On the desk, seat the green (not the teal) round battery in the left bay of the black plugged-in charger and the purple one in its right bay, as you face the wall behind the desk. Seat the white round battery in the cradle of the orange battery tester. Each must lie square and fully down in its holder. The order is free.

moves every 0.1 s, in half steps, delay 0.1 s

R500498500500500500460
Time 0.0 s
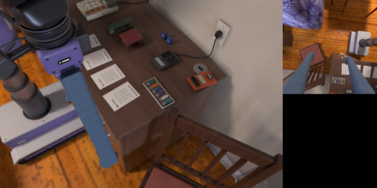C557 R473632307500600500446500584190e406466367

R508502512500500500460
R522508529500500500460
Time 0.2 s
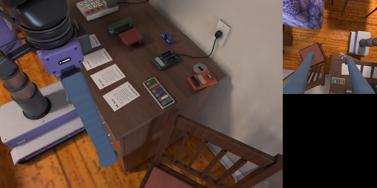C557 R473633307500600500446500584174e406466367

R540516552500500500460
R557524572500500500460
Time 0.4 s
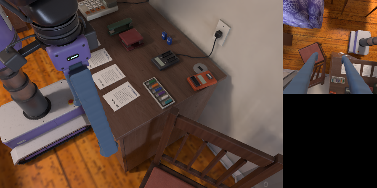C557 R476634311500600500446500584140e408466368

R568530584500500500460
R571532592500500500460
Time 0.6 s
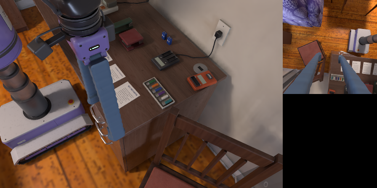C557 R483637320499600500446500584099e412467372

R572532593501500497460
R572532593501500497460
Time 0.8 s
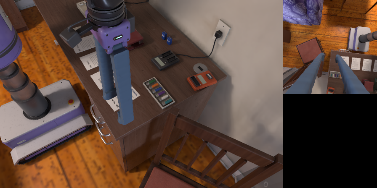C557 R491641331499600499446500584058e418470377

R572532593501500497460
R575534594503500496473
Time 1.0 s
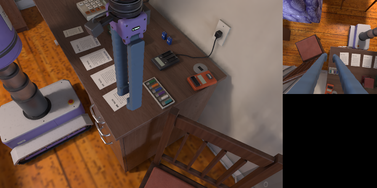C557 R501646344499600499446500584013e427474385

R572536593
R570540593
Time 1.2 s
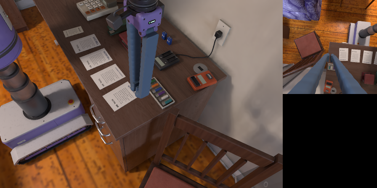C557 R509650354499600499447500584004e433477390

R570546590
R567556587
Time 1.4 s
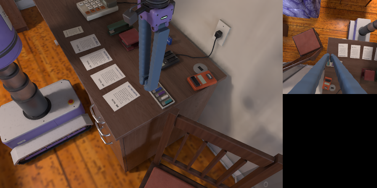C557 R515654362499600499447500585004e436480393

R563566580
R558576574
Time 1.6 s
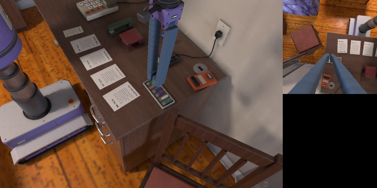C557 R522661372499600499446500584004e442486398

R550588562
R541600549
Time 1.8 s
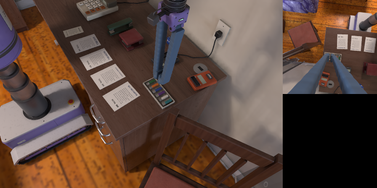C557 R530673381499600499446500584004e451498404

R530598536
R521586528
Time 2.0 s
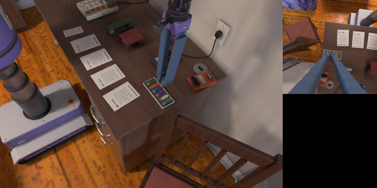C557 R533682385498600500447499585004e454503405

R515564521
R509544513
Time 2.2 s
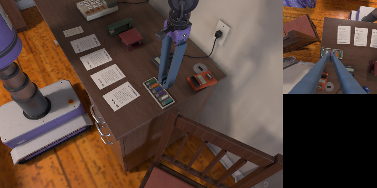C557 R535691388499600500446499584004e458511406

R505522506
R501508502
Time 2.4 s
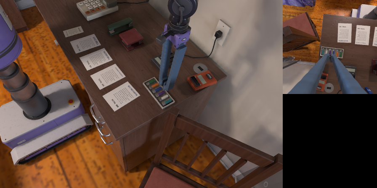C557 R536696389499600500446500584004e459515407

hold
hold
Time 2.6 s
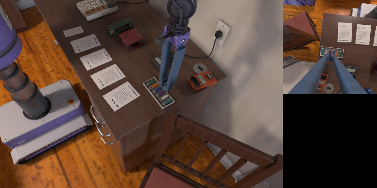C557 R536696389500600500446500584004e460516407

hold
hold
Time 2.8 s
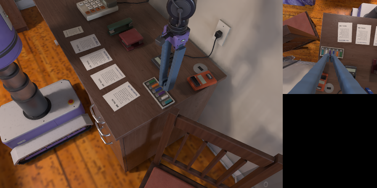C557 R536696389500600500446500584004e460515407

R497496499
R497492499
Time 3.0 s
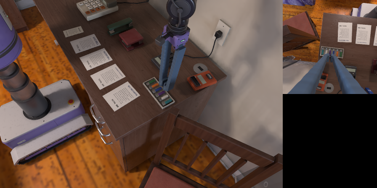C557 R536696389500600500446500584004e459515407

hold
hold
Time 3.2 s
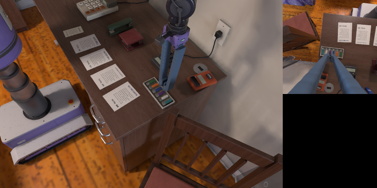C557 R536696389500600500446500584004e459515407

hold
hold
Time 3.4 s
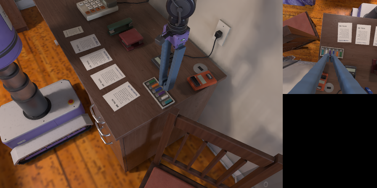C557 R536696389500600500446500584004e459515407

R487514491
R476532483
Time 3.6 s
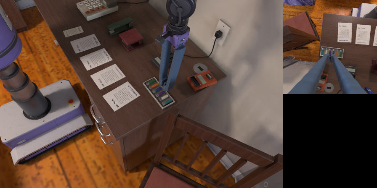C557 R535697389500600500446500584004e459515406

R472536481
R478528484
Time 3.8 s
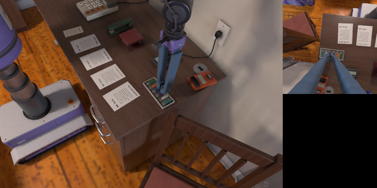C557 R533701387500600500447500585004e459516405

R487524491
R494522496
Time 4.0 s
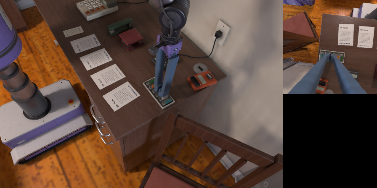C557 R531705385500600500447500584004e460518403

R497514499
R500502500498498501509
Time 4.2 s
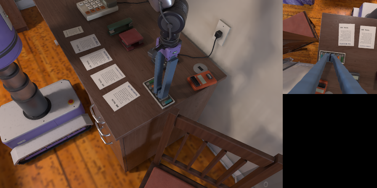C557 R530706385500600500446500584004e460519403

R500500500
R498504501500500500532
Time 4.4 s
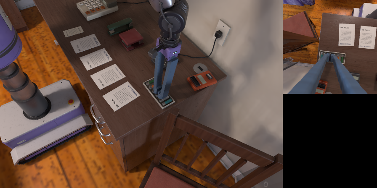C557 R530707385500600500446500584012e460520403

hold
hold
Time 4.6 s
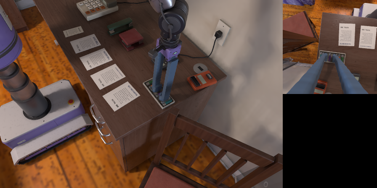C557 R530707385500600500446500584037e460521403

R500496500
hold
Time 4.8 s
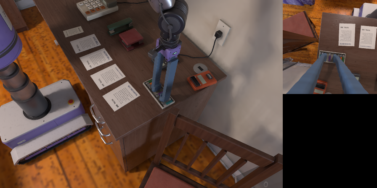C557 R530707385500600500446500584037e460521403

hold
R499496498500500500479
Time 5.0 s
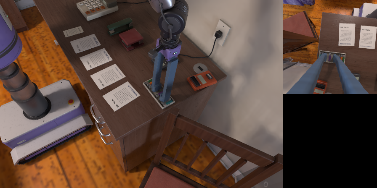C557 R530707385500600500446500584037e461521403

hold
hold
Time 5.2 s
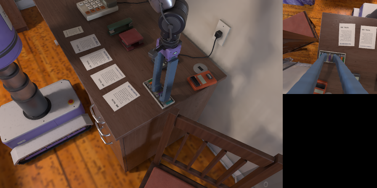C557 R530707385500600500446500584028e461521403

hold
R498498501
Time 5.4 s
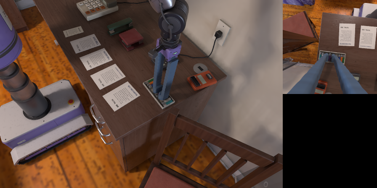C557 R530707385500600500446500584016e461521403

R498504501
R500510500
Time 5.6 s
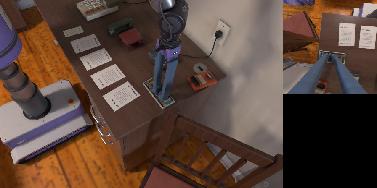C557 R530708385500600500446500584016e461521403

R500508500
R499504498500500500492
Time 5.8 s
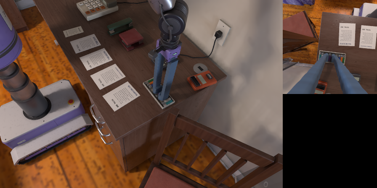C557 R530708385500600500446500584016e461522403

hold
hold
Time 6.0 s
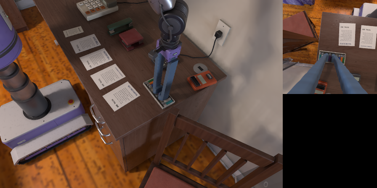C557 R530708385499600500446500584012e461522403

hold
hold
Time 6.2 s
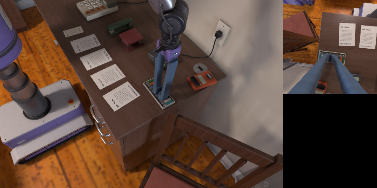C557 R530708385499600500446500584012e461522403

hold
R499494498
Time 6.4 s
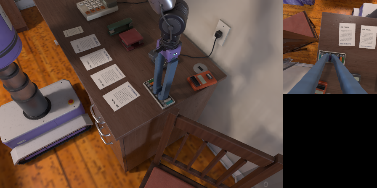C557 R530708385499600500446500584012e461522403

R498480501
R498454501
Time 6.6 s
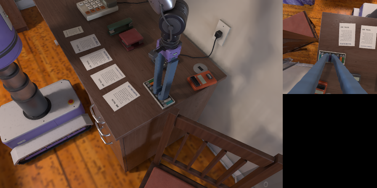C557 R530708385500600500446500584012e461522403

R502432508
R510430537
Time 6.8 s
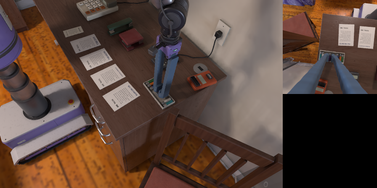C557 R531702386500600500446500584012e460518404

R522444570
R529468593
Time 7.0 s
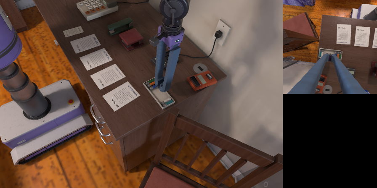C557 R532695391500600500446500584012e458512406

R535488603
R533498604502500499500
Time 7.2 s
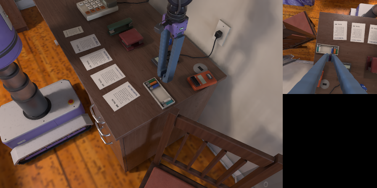C557 R536692402499600499446500584012e459511414

R534498606
R531498605
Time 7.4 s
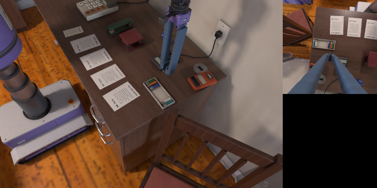C557 R540693414499600499446501584012e461512422

R532502603
R527510585
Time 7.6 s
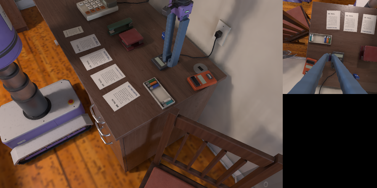C557 R543693426499600499446501584012e462514429

R521516563
R513516538
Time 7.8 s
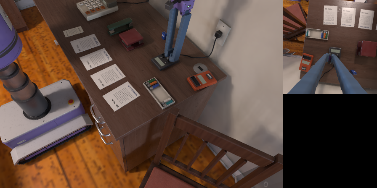C557 R547695436499600499446501584012e464519437

R505512522
R503504510
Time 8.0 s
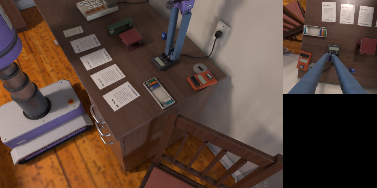C557 R547697438499600499446500584012e465521438

R499498503
hold
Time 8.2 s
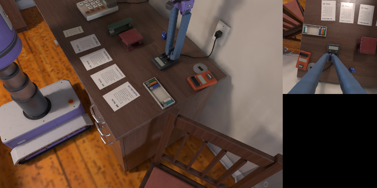C557 R547698439500600500446500584012e465521439

hold
R500506496
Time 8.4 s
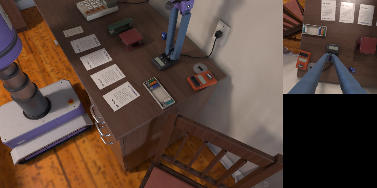C557 R547698439500600500446500584012e465521439

R502516495
R500520496
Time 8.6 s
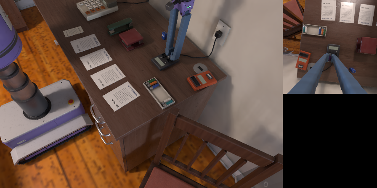C557 R547699439500600500446500584012e465522438

R499516498
R498506501
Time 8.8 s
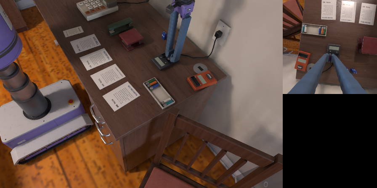C557 R548702438499600500446500584012e466524438

R498500501500500500510
R498498501500500500506
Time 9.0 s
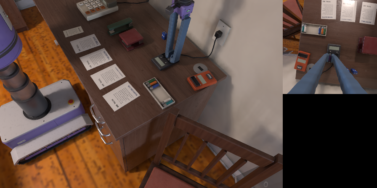C557 R548702438500600500446500584012e466525438

hold
hold
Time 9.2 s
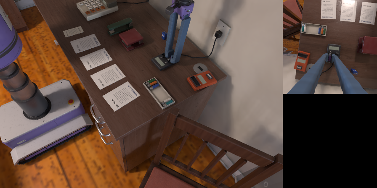C557 R548703439500600500446500584018e466525438

hold
hold
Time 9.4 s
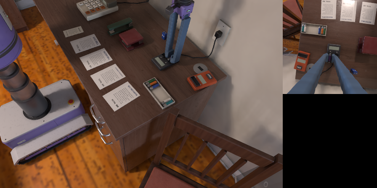C557 R548702439500600500446500584018e466525438

R499482498
R499470498
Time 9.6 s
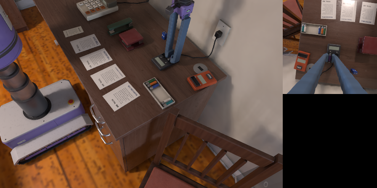C557 R548702439500600500446500584018e466525438

R497474499
R497490499500500500482
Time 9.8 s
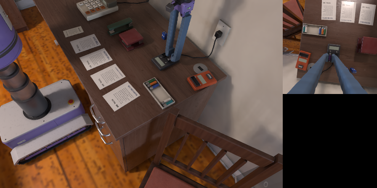C557 R548699438500600500446500584018e465523438

hold
R499500498
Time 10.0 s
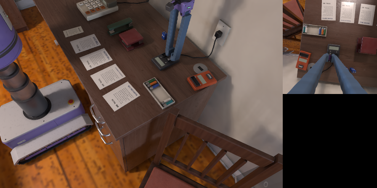C557 R548699438500600500446500584004e465522438

R497508499
R497516499
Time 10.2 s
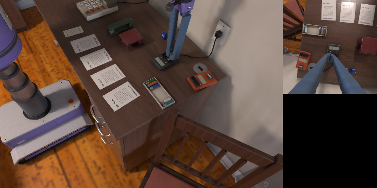C557 R547700438500600500446500584000e465523438

R498520501
R497522499
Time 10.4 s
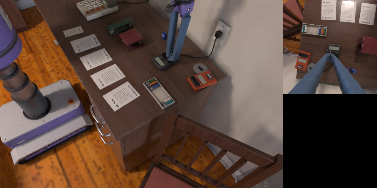C557 R548701438500600500446500584000e466524438

R497526499
R500498500
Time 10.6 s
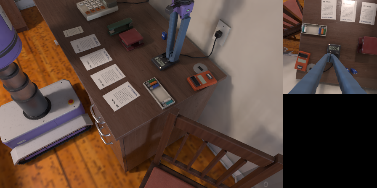C557 R548702438500600500446500584000e466525438

hold
hold
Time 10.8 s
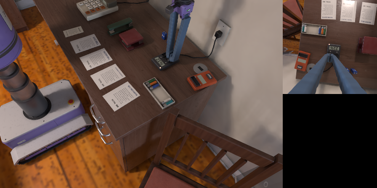C557 R548702438500600500446500584000e466524438

hold
hold
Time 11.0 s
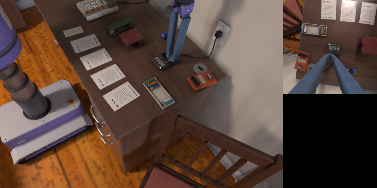C557 R548702438500600500446500584000e466525438

R500482500
R499466498
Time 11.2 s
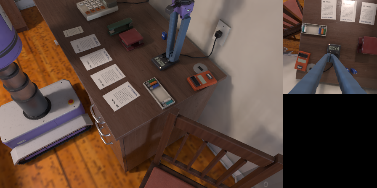C557 R548701438500600500446500584000e466524438

R498456487
R496462471500500500507
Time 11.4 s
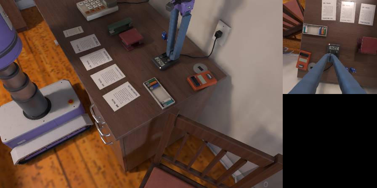C557 R548697438500600500446500584000e465522438

R498476438
R496488408
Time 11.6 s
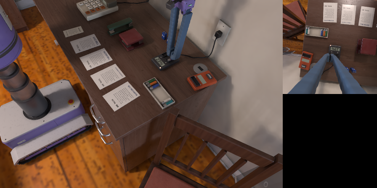C557 R548694434501600500446501584004e464518436

R495494388
R495496384
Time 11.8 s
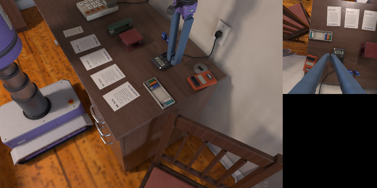C557 R547693423500600500446500584004e464518430

R495496384
R494498382
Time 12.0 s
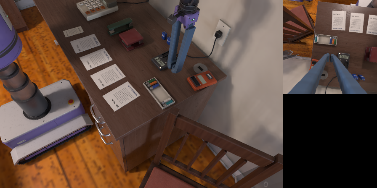C557 R547693410500600501446500584004e463519422

R492504383
R495508388
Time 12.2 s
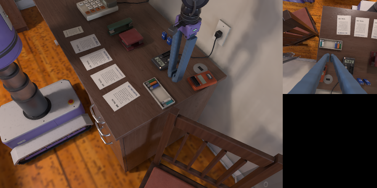C557 R547694397500600501446499584004e463520414

R496518408
R497526432
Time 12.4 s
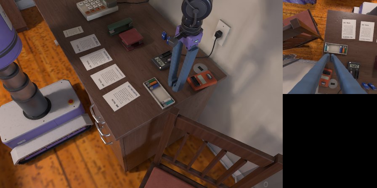C557 R546696383500600501446499584004e462525403

R498522456
R497514472
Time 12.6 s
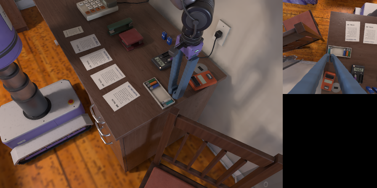C557 R546698378500600501446499584004e462527401

R500504487
hold
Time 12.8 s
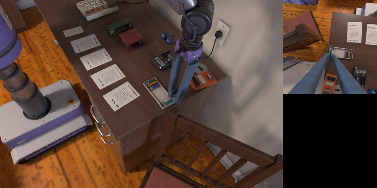C557 R546700376500600501446500584004e462530399

hold
hold
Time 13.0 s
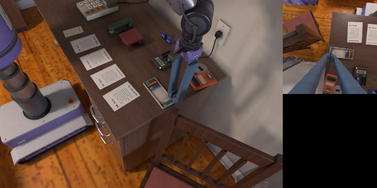C557 R546700376500600500446500584004e462530399

R486504489490500494495
R473510482483500489500
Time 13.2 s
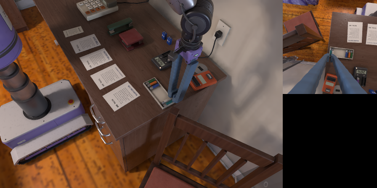C557 R546700375501600499446501584004e462530400

R469508484480500488500
R474508484481500489500
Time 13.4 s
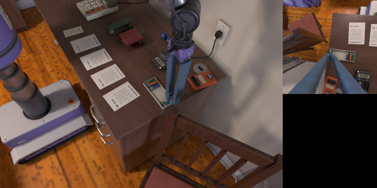C557 R542702373507599490446512584000e460520403

R485512492
R496512500497500499500
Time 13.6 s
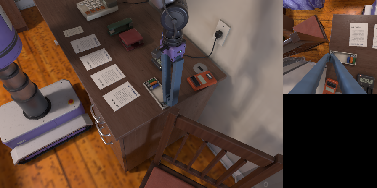C557 R540704372510598486447518583000e460518404

R499510498
R496502502
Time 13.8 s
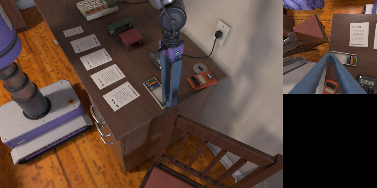C557 R540705372510598486447518583000e460519404

R491500509
R489500514
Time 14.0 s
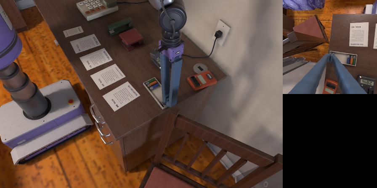C557 R540705373510598486447518583000e460519405

R487502518
R487502518
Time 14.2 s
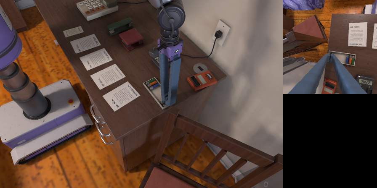C557 R539705374510598486447518583000e460518405

R487502518
R487500518
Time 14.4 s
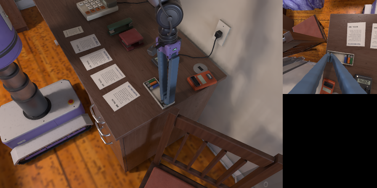C557 R537705376510598486447518583000e460517407

R488488515
R495476512501500502500
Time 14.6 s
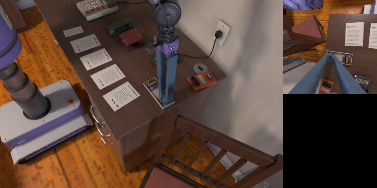C557 R536705378510598485447518583000e460516408

R510474511508500507500
R525484514517500511500
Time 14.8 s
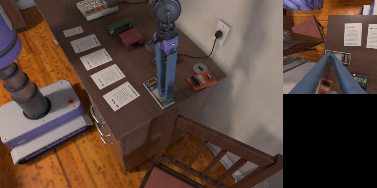C557 R536702380509599486447517583000e459514409

R530490514522500513500
R524488512519500511500
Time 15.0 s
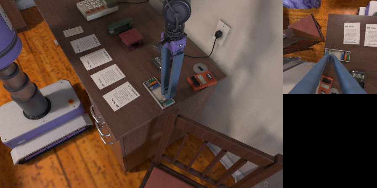C557 R539701381504600493446508584000e460517407

R513490507511500503500
hold
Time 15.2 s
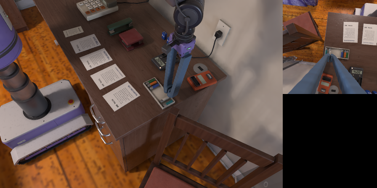C557 R542700383500600500446500584000e462524404

hold
hold
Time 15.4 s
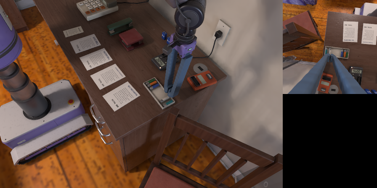C557 R542700383500600500446500584000e461524403

R484506490500500500510
R469514482
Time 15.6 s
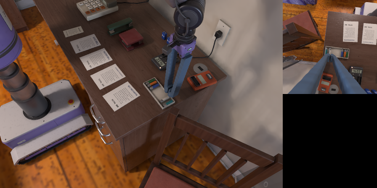C557 R542700383501600500446500584000e461523403

R465516480
R471514483
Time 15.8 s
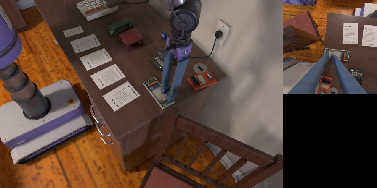C557 R538702380500600500446500584010e461523402

R482516491
R492518497
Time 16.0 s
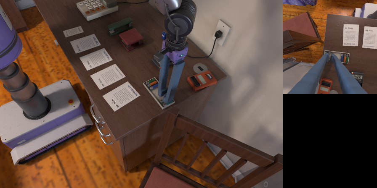C557 R535704379501600500446500584010e460522400

R500512500
R499502503
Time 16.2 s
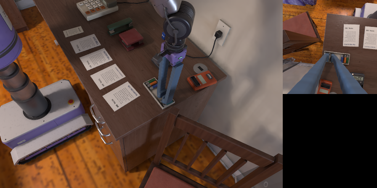C557 R535706379500600500446500584010e460523400

R490500512
R486502521
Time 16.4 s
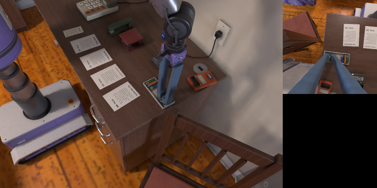C557 R534707380500600500446500584010e461523400

R490500516
R494498505500500500506
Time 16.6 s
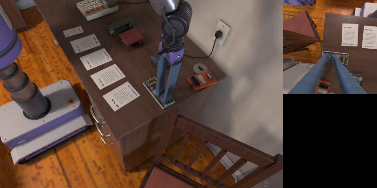C557 R533707382500600500446501584010e461523401

R499498498
hold
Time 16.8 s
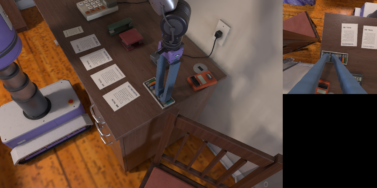C557 R533707382501600500446501584016e460522402

hold
R499498498
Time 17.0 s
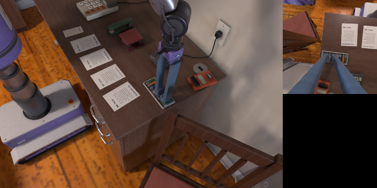C557 R533707382500600500446501584016e461522402

R497504499
R498508501
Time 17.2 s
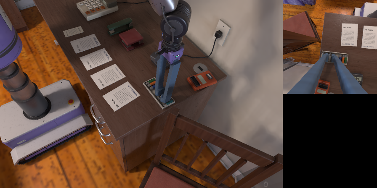C557 R533708382500600500446500584016e461523401

R500506500
R500502500500500500492
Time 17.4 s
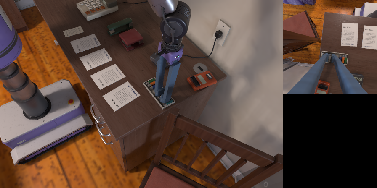C557 R533708382500600500446500584016e461523401

hold
hold
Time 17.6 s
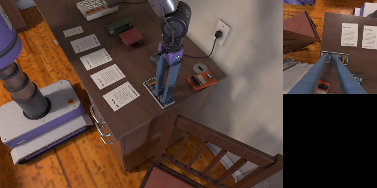C557 R533708382500600500446500584013e461524401

hold
hold
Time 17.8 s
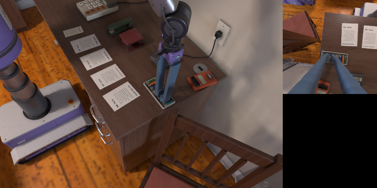C557 R533708382500600500446500584012e461524401

hold
R499496498
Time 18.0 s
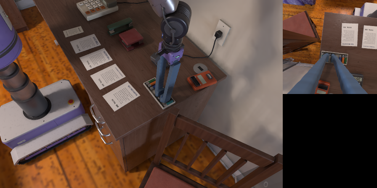C557 R533708382500600500446500584012e461524401

R499486498
R500464500
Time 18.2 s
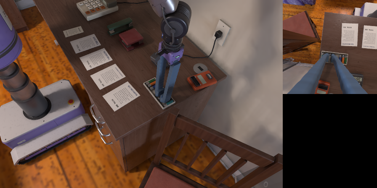C557 R533708382500600500446500584012e461523401

R501446502500506500500
R513436507502532499500
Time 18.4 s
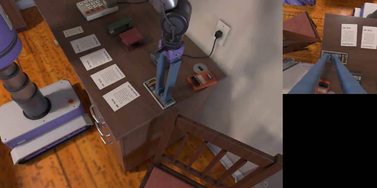C557 R533704382501600500447501585012e460521402

R528438515502558499500
R545458522502570499500
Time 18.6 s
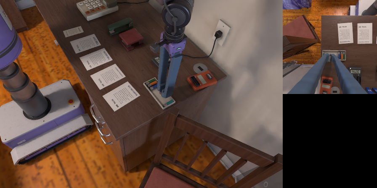C557 R535697383502600500461501592012e459516402

R557480529502572499500
R563494531503574496500
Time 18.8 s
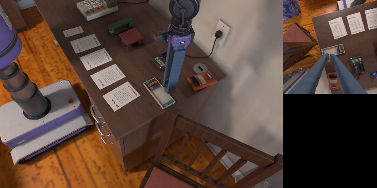C557 R540693386501600500488500599012e459515405

R563494531502574495500
R561496532504574494500
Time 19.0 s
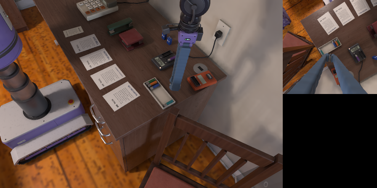C557 R548693389501600500516500599012e461520407

R563498531504574494500
R562500529504572495500
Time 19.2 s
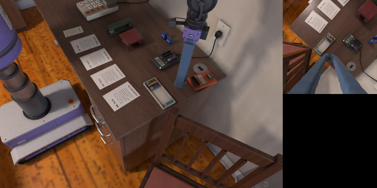C557 R555693393503600500543499590012e463525410

R562500529504572495500
R562504529504572494500
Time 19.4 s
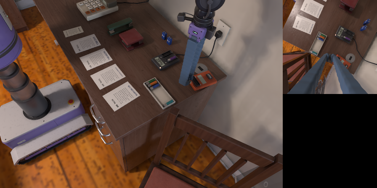C557 R563693397503600500571497570012e466535413

R556510526504562494500
R544514520504548494500
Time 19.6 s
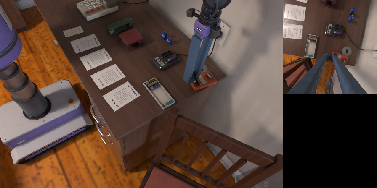C557 R568694400504600500584497555012e467539414

R530514514503528496500
R518510509501510497500
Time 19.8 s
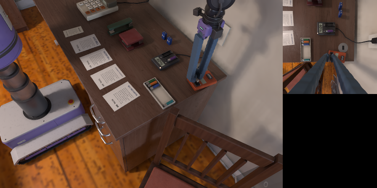C557 R572696402505600500591495541012e468546416

hold
R500500500
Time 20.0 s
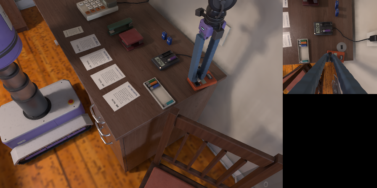C557 R574698403505600500592495539012e469550417

hold
hold
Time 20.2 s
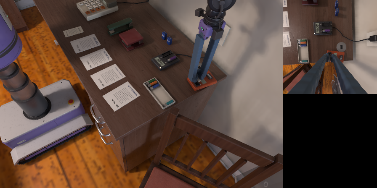C557 R574698403506600500592494539012e469549417

R498506496
R498514496
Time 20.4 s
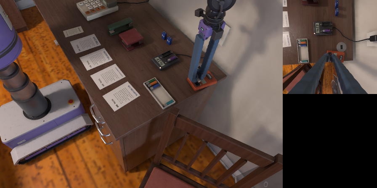C557 R574698403506600500592494539012e469549417

R498518496
R501514497
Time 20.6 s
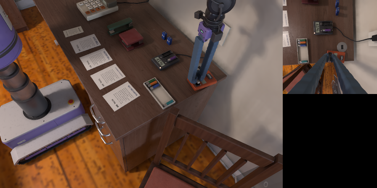C557 R574701402506600501592494539012e469552417

R500506500
R500502500499500498510
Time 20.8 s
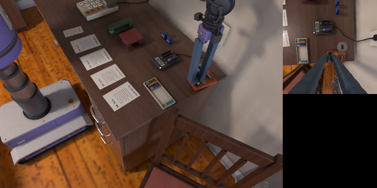C557 R574702402506600501592494539012e469554416

R498498501500500500506
R497498499500500500500
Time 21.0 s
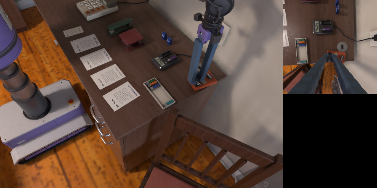C557 R574702403506600500592494539019e469553417

hold
hold
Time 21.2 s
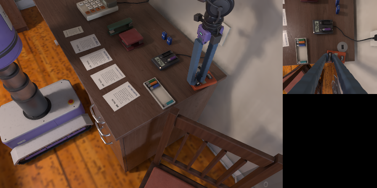C557 R574702402506600500592494539018e469553417

hold
hold
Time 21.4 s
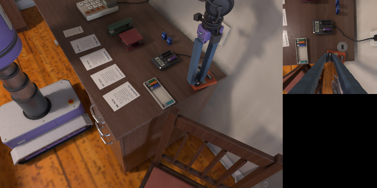C557 R574702402506600500592494539018e469553417

hold
hold
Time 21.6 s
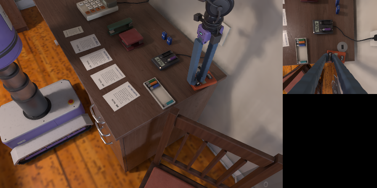C557 R574702402506600500592494539018e469553417

R499482498
R499472498
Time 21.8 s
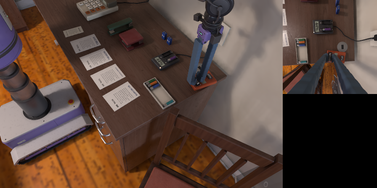C557 R574701402506600500592494539018e469552417

R498476496
R499490494500500500482
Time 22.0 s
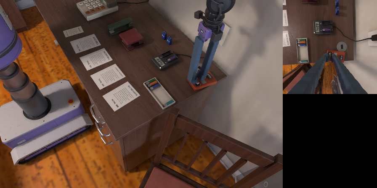C557 R574699402507600500592494539018e469551417

hold
R499498498
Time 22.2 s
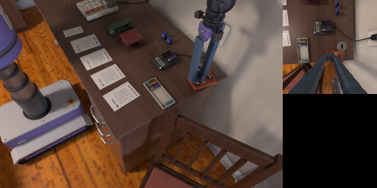C557 R574699402506600500592494539000e469551416

R499506498
R499518498
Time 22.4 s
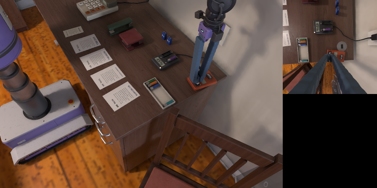C557 R574700401506600500592494539000e469552416

R497522499
R497524499
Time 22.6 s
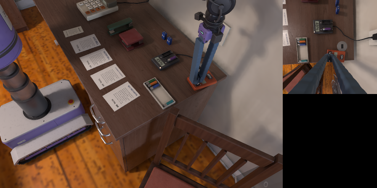C557 R575701401507600500592494539000e469553416

R497528499
R496528502
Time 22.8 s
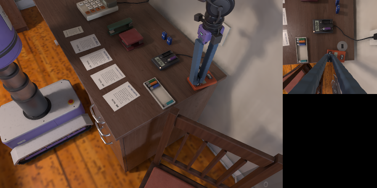C557 R575702401507600500592494539000e469554416

hold
hold
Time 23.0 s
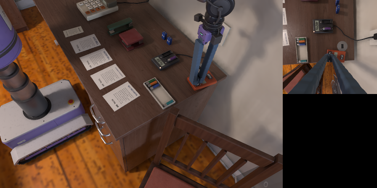C557 R575702401507600501592494539000e469555416

R496496502
R494466501
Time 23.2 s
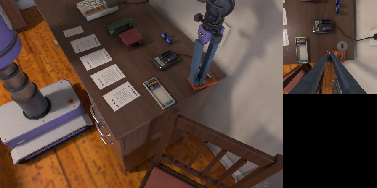C557 R575702401507600500592494539000e469555416

R492450502
R485452501500496500500
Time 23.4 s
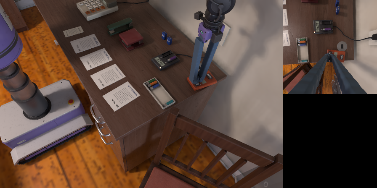C557 R574698402507600500592494539000e469550416

R463476503499478503500
R441486508497458504507
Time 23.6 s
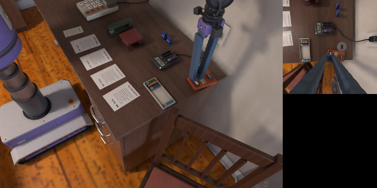C557 R571694402507600500589494546000e468540416

R430488509497438504500
R428492508496426505500
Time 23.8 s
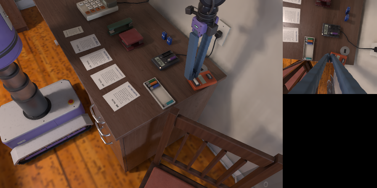C557 R565693403506600500580495559003e467535416

R429498509496424505500
R428496512496422506500
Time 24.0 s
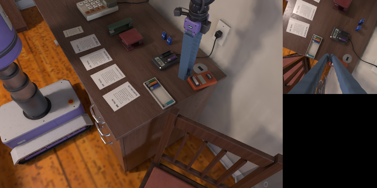C557 R557693403506600500560496580004e465526417

R429496509496422506500
R429498507496422506500
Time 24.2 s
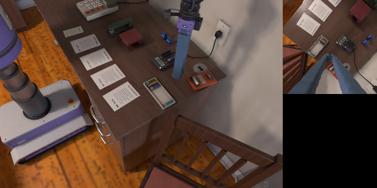C557 R549693405505600500534498594004e463519417

R430502509498422505500
R431510510498422505500
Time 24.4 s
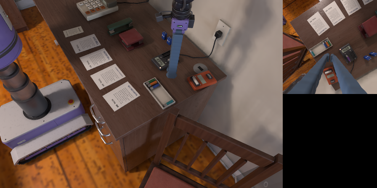C557 R542693406504600500504500600004e461513417

R435516509498424505500
R445520508498434505500
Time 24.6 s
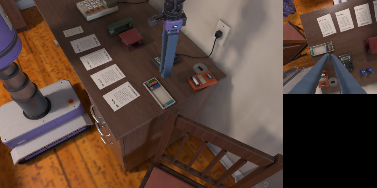C557 R534695407503600500475501597004e459509417

R460520505500450504500
R474514502500474504500
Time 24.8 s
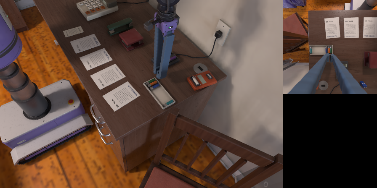C557 R528698407502600500449501586004e459508417

R483508502499492503500
hold
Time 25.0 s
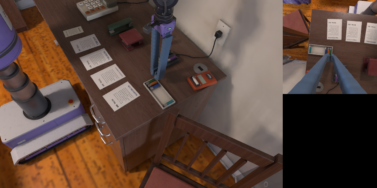C557 R526699408501600500446500584004e459508417

R497498499
hold
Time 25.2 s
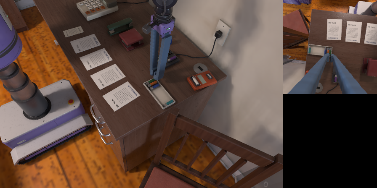C557 R526700408501600500446501584004e459509418

hold
R486504489491500496495
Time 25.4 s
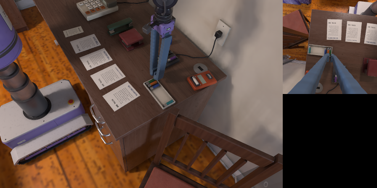C557 R526700408500600500446500584004e459509418

R474510480483500489500
R472510481480500488500
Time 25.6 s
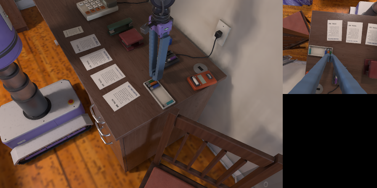C557 R524701406503600495446505584000e459508419

R476508483483500489500
R487512491490500494500
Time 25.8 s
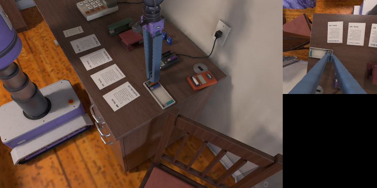C557 R521702404508599489447514584000e458505421

R495510498
R499508498498500501500
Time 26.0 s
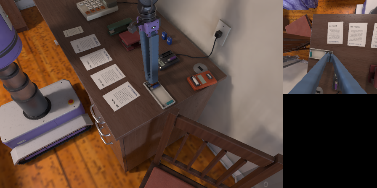C557 R520704403510598486447517583000e458505423

R499504498
R503498492
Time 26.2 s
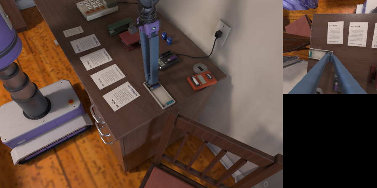C557 R520705403510598486447517583000e458505424

R507498483
R510498479
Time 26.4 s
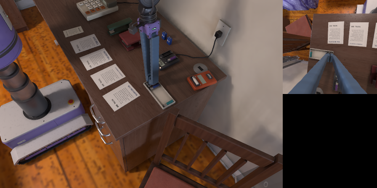C557 R521705402510598486447518583000e459506423

R511500481
R511500481
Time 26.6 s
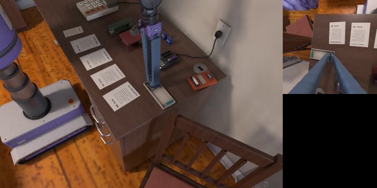C557 R522705400510598486447517583000e459506422

R511498481
R509490482
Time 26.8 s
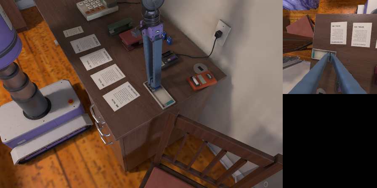C557 R523705398510599486447517583000e459507420

R508480485
R512476496505500504500
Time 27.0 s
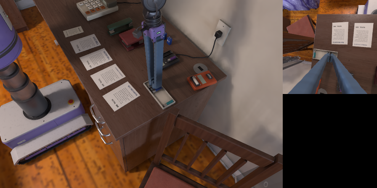C557 R525703396510599486447517583000e458506419

R519482511513500509500
R523488520519500511500
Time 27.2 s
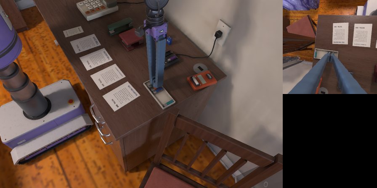C557 R526701396507599488447514583000e458506418

R523488522519500511500
R516488519514500506500
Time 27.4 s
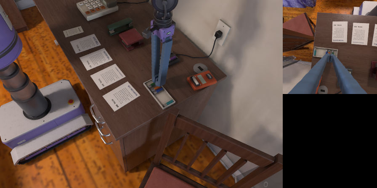C557 R529700400501600497446503584000e459511415

hold
R500496500502500499500
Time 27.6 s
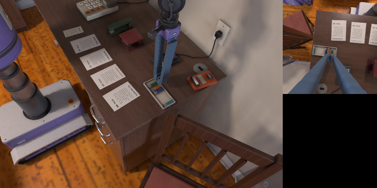C557 R530700401500600500446500584000e460512414

hold
hold
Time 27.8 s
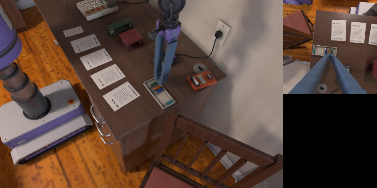C557 R530700401500600500446500584000e460512414

R480506497500500500510
R462514497
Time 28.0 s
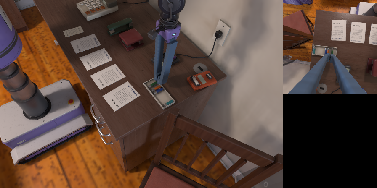C557 R530700401500600500446500584000e460512413

R458514497
R464514496
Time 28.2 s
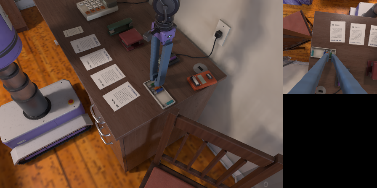C557 R525702400500600500446500584010e459511413

R479518497
R493520499
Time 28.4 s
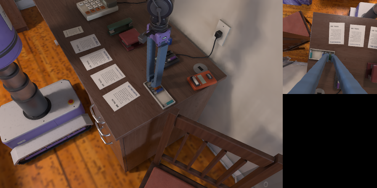C557 R521705400501600500446501584010e459511412

R500512500
hold
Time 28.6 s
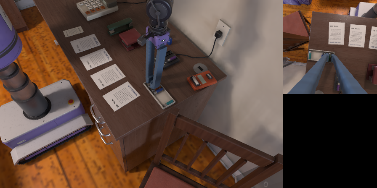C557 R521707400500600500446500584010e459512412

R502498495
R505500488
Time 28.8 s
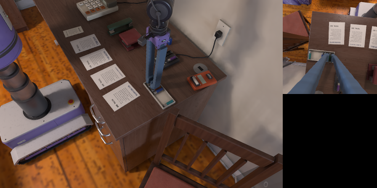C557 R522707400500600500446500584010e460512412

R507500487
R505498488
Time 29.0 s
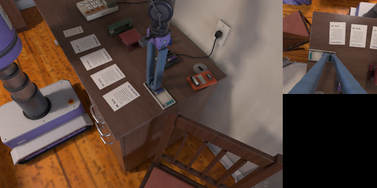C557 R523707398500600500446500584010e460513411

R504498487
R504498487
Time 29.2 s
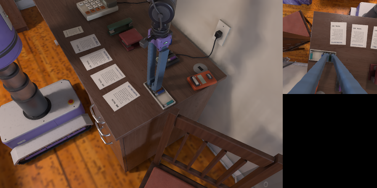C557 R523707397500600500446500584010e460514410

R503498489
R504496494
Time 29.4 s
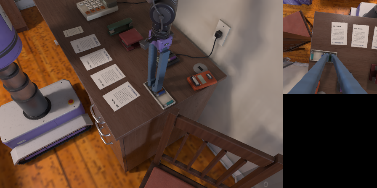C557 R524707396500600500446500584010e460515410

R495496507
R488498520
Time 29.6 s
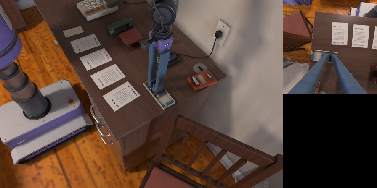C557 R524707396500600500446500584010e460515410

R489498517
R494498505500500500506
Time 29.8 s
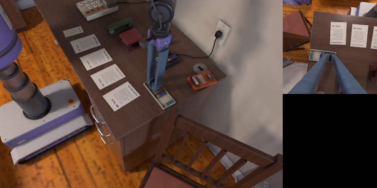C557 R523707398500600500446500584010e460514410

hold
hold
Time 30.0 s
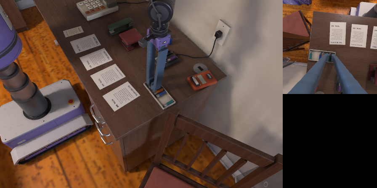C557 R522707398500600500446500584016e460513411

R500498500
hold
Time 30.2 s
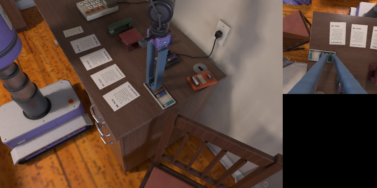C557 R522707398500600500446500584016e460514411

hold
hold
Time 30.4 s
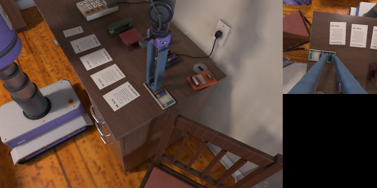C557 R523707398500600500446500584016e460514411

R499498498
R500498496
R501502497
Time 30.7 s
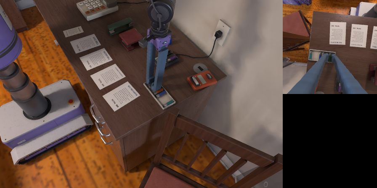C557 R523708398500600500446500584016e460514411

R499508498
hold
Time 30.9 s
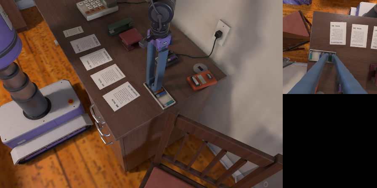C557 R523708398500600500446500584016e460514411

R498504501502500499493
hold
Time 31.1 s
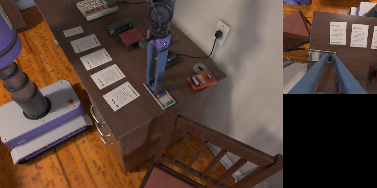C557 R523708398500600499446501584016e460514411

hold
hold
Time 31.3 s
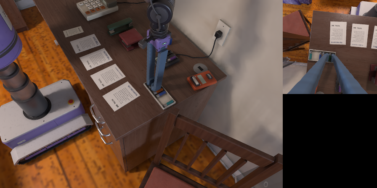C557 R523708398501600500446500584012e460514411

R499504498500500500497
hold
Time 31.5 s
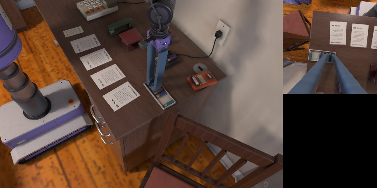C557 R523708398501600500446500584012e460515410

hold
R497494499
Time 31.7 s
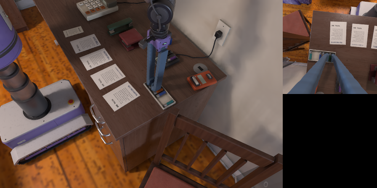C557 R523708398501600500446500584011e460515411

R497480499
R500454500
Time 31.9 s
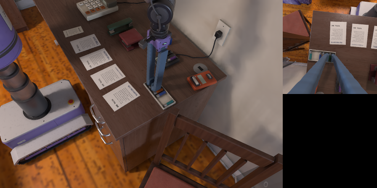C557 R523708398500600500446500584012e460514411

R501434506
R513434534
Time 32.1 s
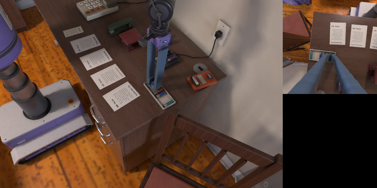C557 R523704398501600500446500584012e459511411

R524446564
R533468587
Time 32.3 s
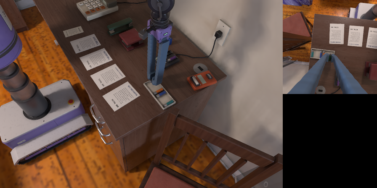C557 R524697401501600500446501584012e457506413

R536486596
R538496597
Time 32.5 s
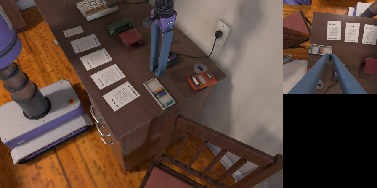C557 R527693411501600500446501584012e458504420

R538498597
R537500598
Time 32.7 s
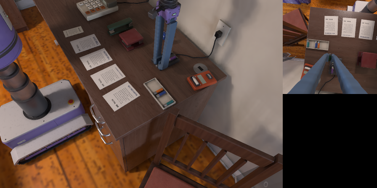C557 R532693421500600499446501584012e459506428

R536502594
R529510579
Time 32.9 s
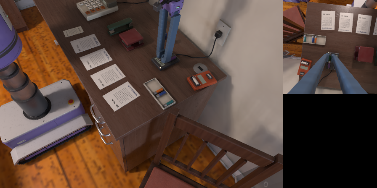C557 R536693432500600499446501584012e461509435

R521518559
R515516537
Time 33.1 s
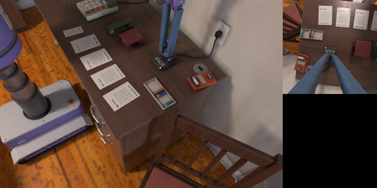C557 R539695442500600499446501584012e462513441

R506510521
R504504507
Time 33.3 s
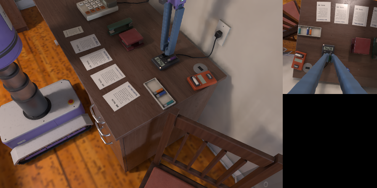C557 R541697447500600499446501584012e463516444

hold
hold
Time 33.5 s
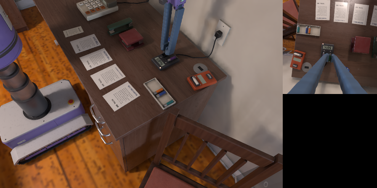C557 R541698448500600499446501584012e463517444

R498494501502500499500
hold
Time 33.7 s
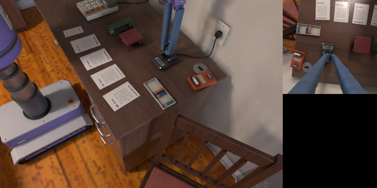C557 R542698448500600500446500584012e463516444

R499498498
R499506498
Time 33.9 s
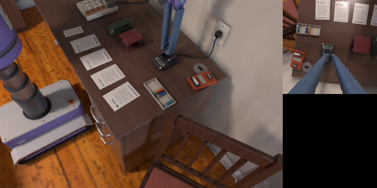C557 R542698448501600500446500584012e463516444

R498514501
R498518501
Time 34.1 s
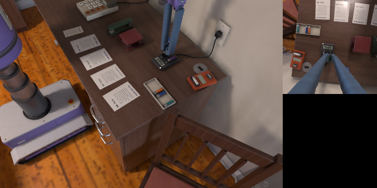C557 R542699448500600500446500584012e464517444

R500516500
R500508500
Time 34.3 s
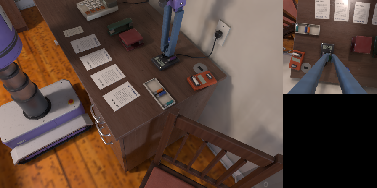C557 R542701448500600500446500584012e464519444

R497500499500500500507
hold
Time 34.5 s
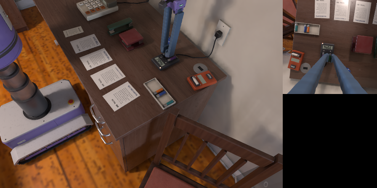C557 R542702448500600500446500584012e464520444

hold
hold
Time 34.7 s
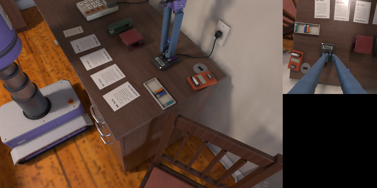C557 R542703448500600500446500584019e465520444

R500496500
hold
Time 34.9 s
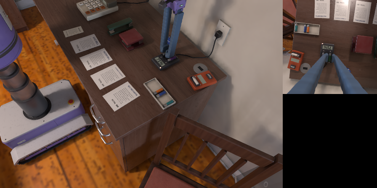C557 R542702448500600500446500584019e465520444

hold
hold
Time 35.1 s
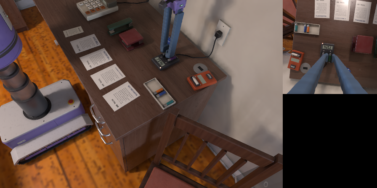C557 R542703448500600500446500584019e465520444

R497482499
R497470499
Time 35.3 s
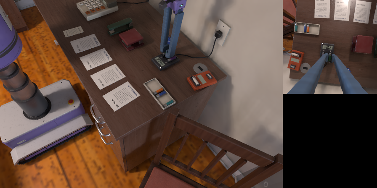C557 R542703448500600500446500584019e465520444

R497474499
R499490498500500500482
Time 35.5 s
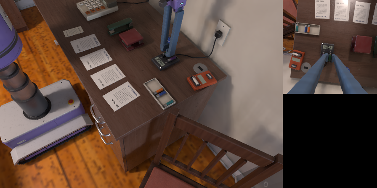C557 R542700448500600500446500584019e464518444

hold
R499500498
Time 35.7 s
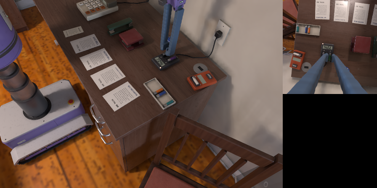C557 R542699448501600500446500584015e464517444

R497506499
R497516499
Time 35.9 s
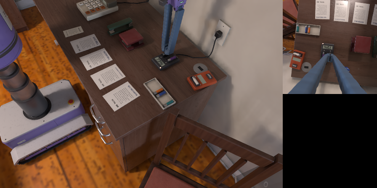C557 R542699448500600500446500584000e464517444

R498520501
R497522499
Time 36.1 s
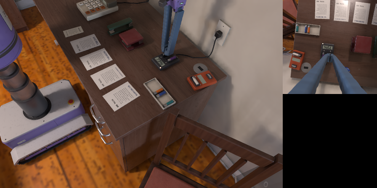C557 R542700448500600500446500584000e464518444

R497524499
R497528499
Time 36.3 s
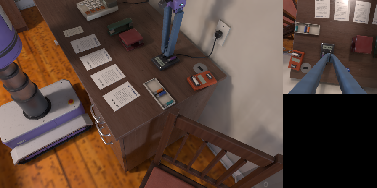C557 R542702448501600500446500584000e464519444

hold
hold
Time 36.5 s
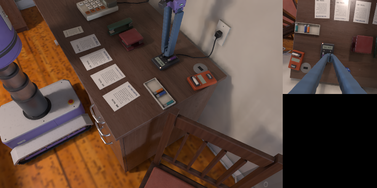C557 R542702448500600500446500584000e465520444

R497496499
R497464499
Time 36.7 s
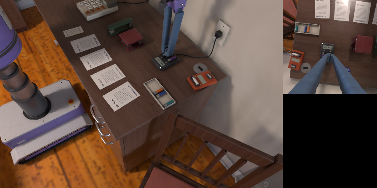C557 R542702448500600500446500584000e465520444

R497440499
R495430498500500500540
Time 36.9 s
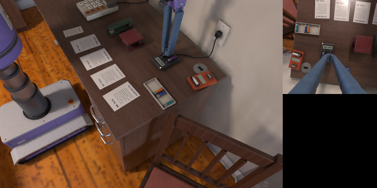C557 R542699448501600500446500584000e463517444

R490430498499500503540
R484424499499500503540
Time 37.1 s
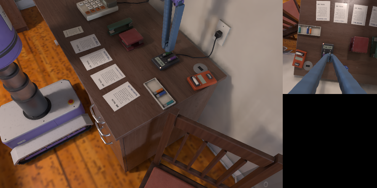C557 R541692448501600500446501584002e462511444

R472424498501500502540
R467436497501500502540
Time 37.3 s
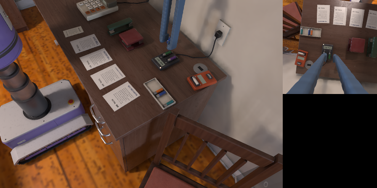C557 R540684448501600500446501584041e459505444

R474454498501500502540
R482470500499500503540
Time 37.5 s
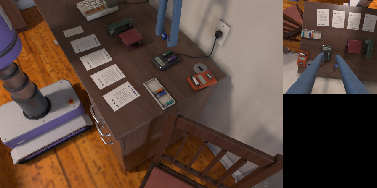C557 R536677447501600500446500584080e455498443

R490482498
hold
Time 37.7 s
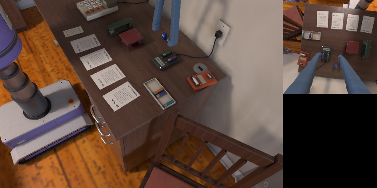C557 R534673447501600500446501584120e453494443

hold
hold
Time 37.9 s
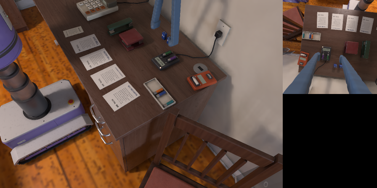C557 R534673447501600500446500584120e453494444

hold
hold
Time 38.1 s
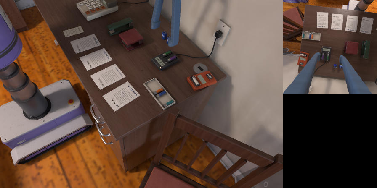C557 R534673447500600500446500584120e454494443

hold
hold
hold
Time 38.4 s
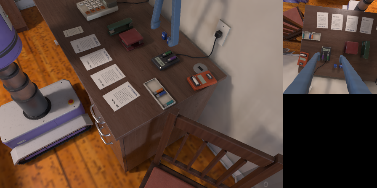C557 R534673447500600500446500584120e454494443

hold
hold
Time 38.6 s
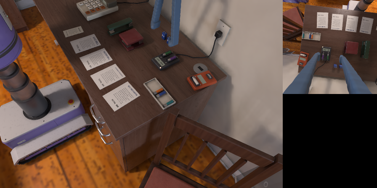C557 R534673447500600500446500584120e454494443

hold
hold
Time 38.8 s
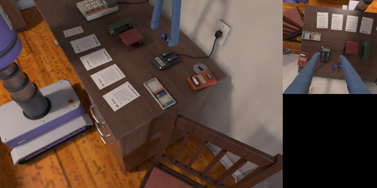C557 R534673447500600500446500584120e454494443

hold
hold
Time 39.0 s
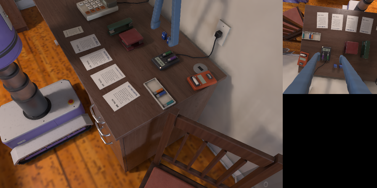C557 R534673447500600500446500584120e454494443

hold
hold
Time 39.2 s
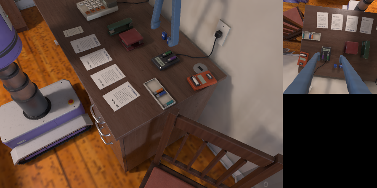C557 R534673447500600500446500584120e454494443

hold
hold
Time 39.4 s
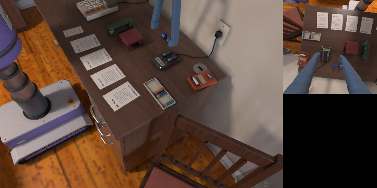C557 R534673447500600500446500584120e454494443

done
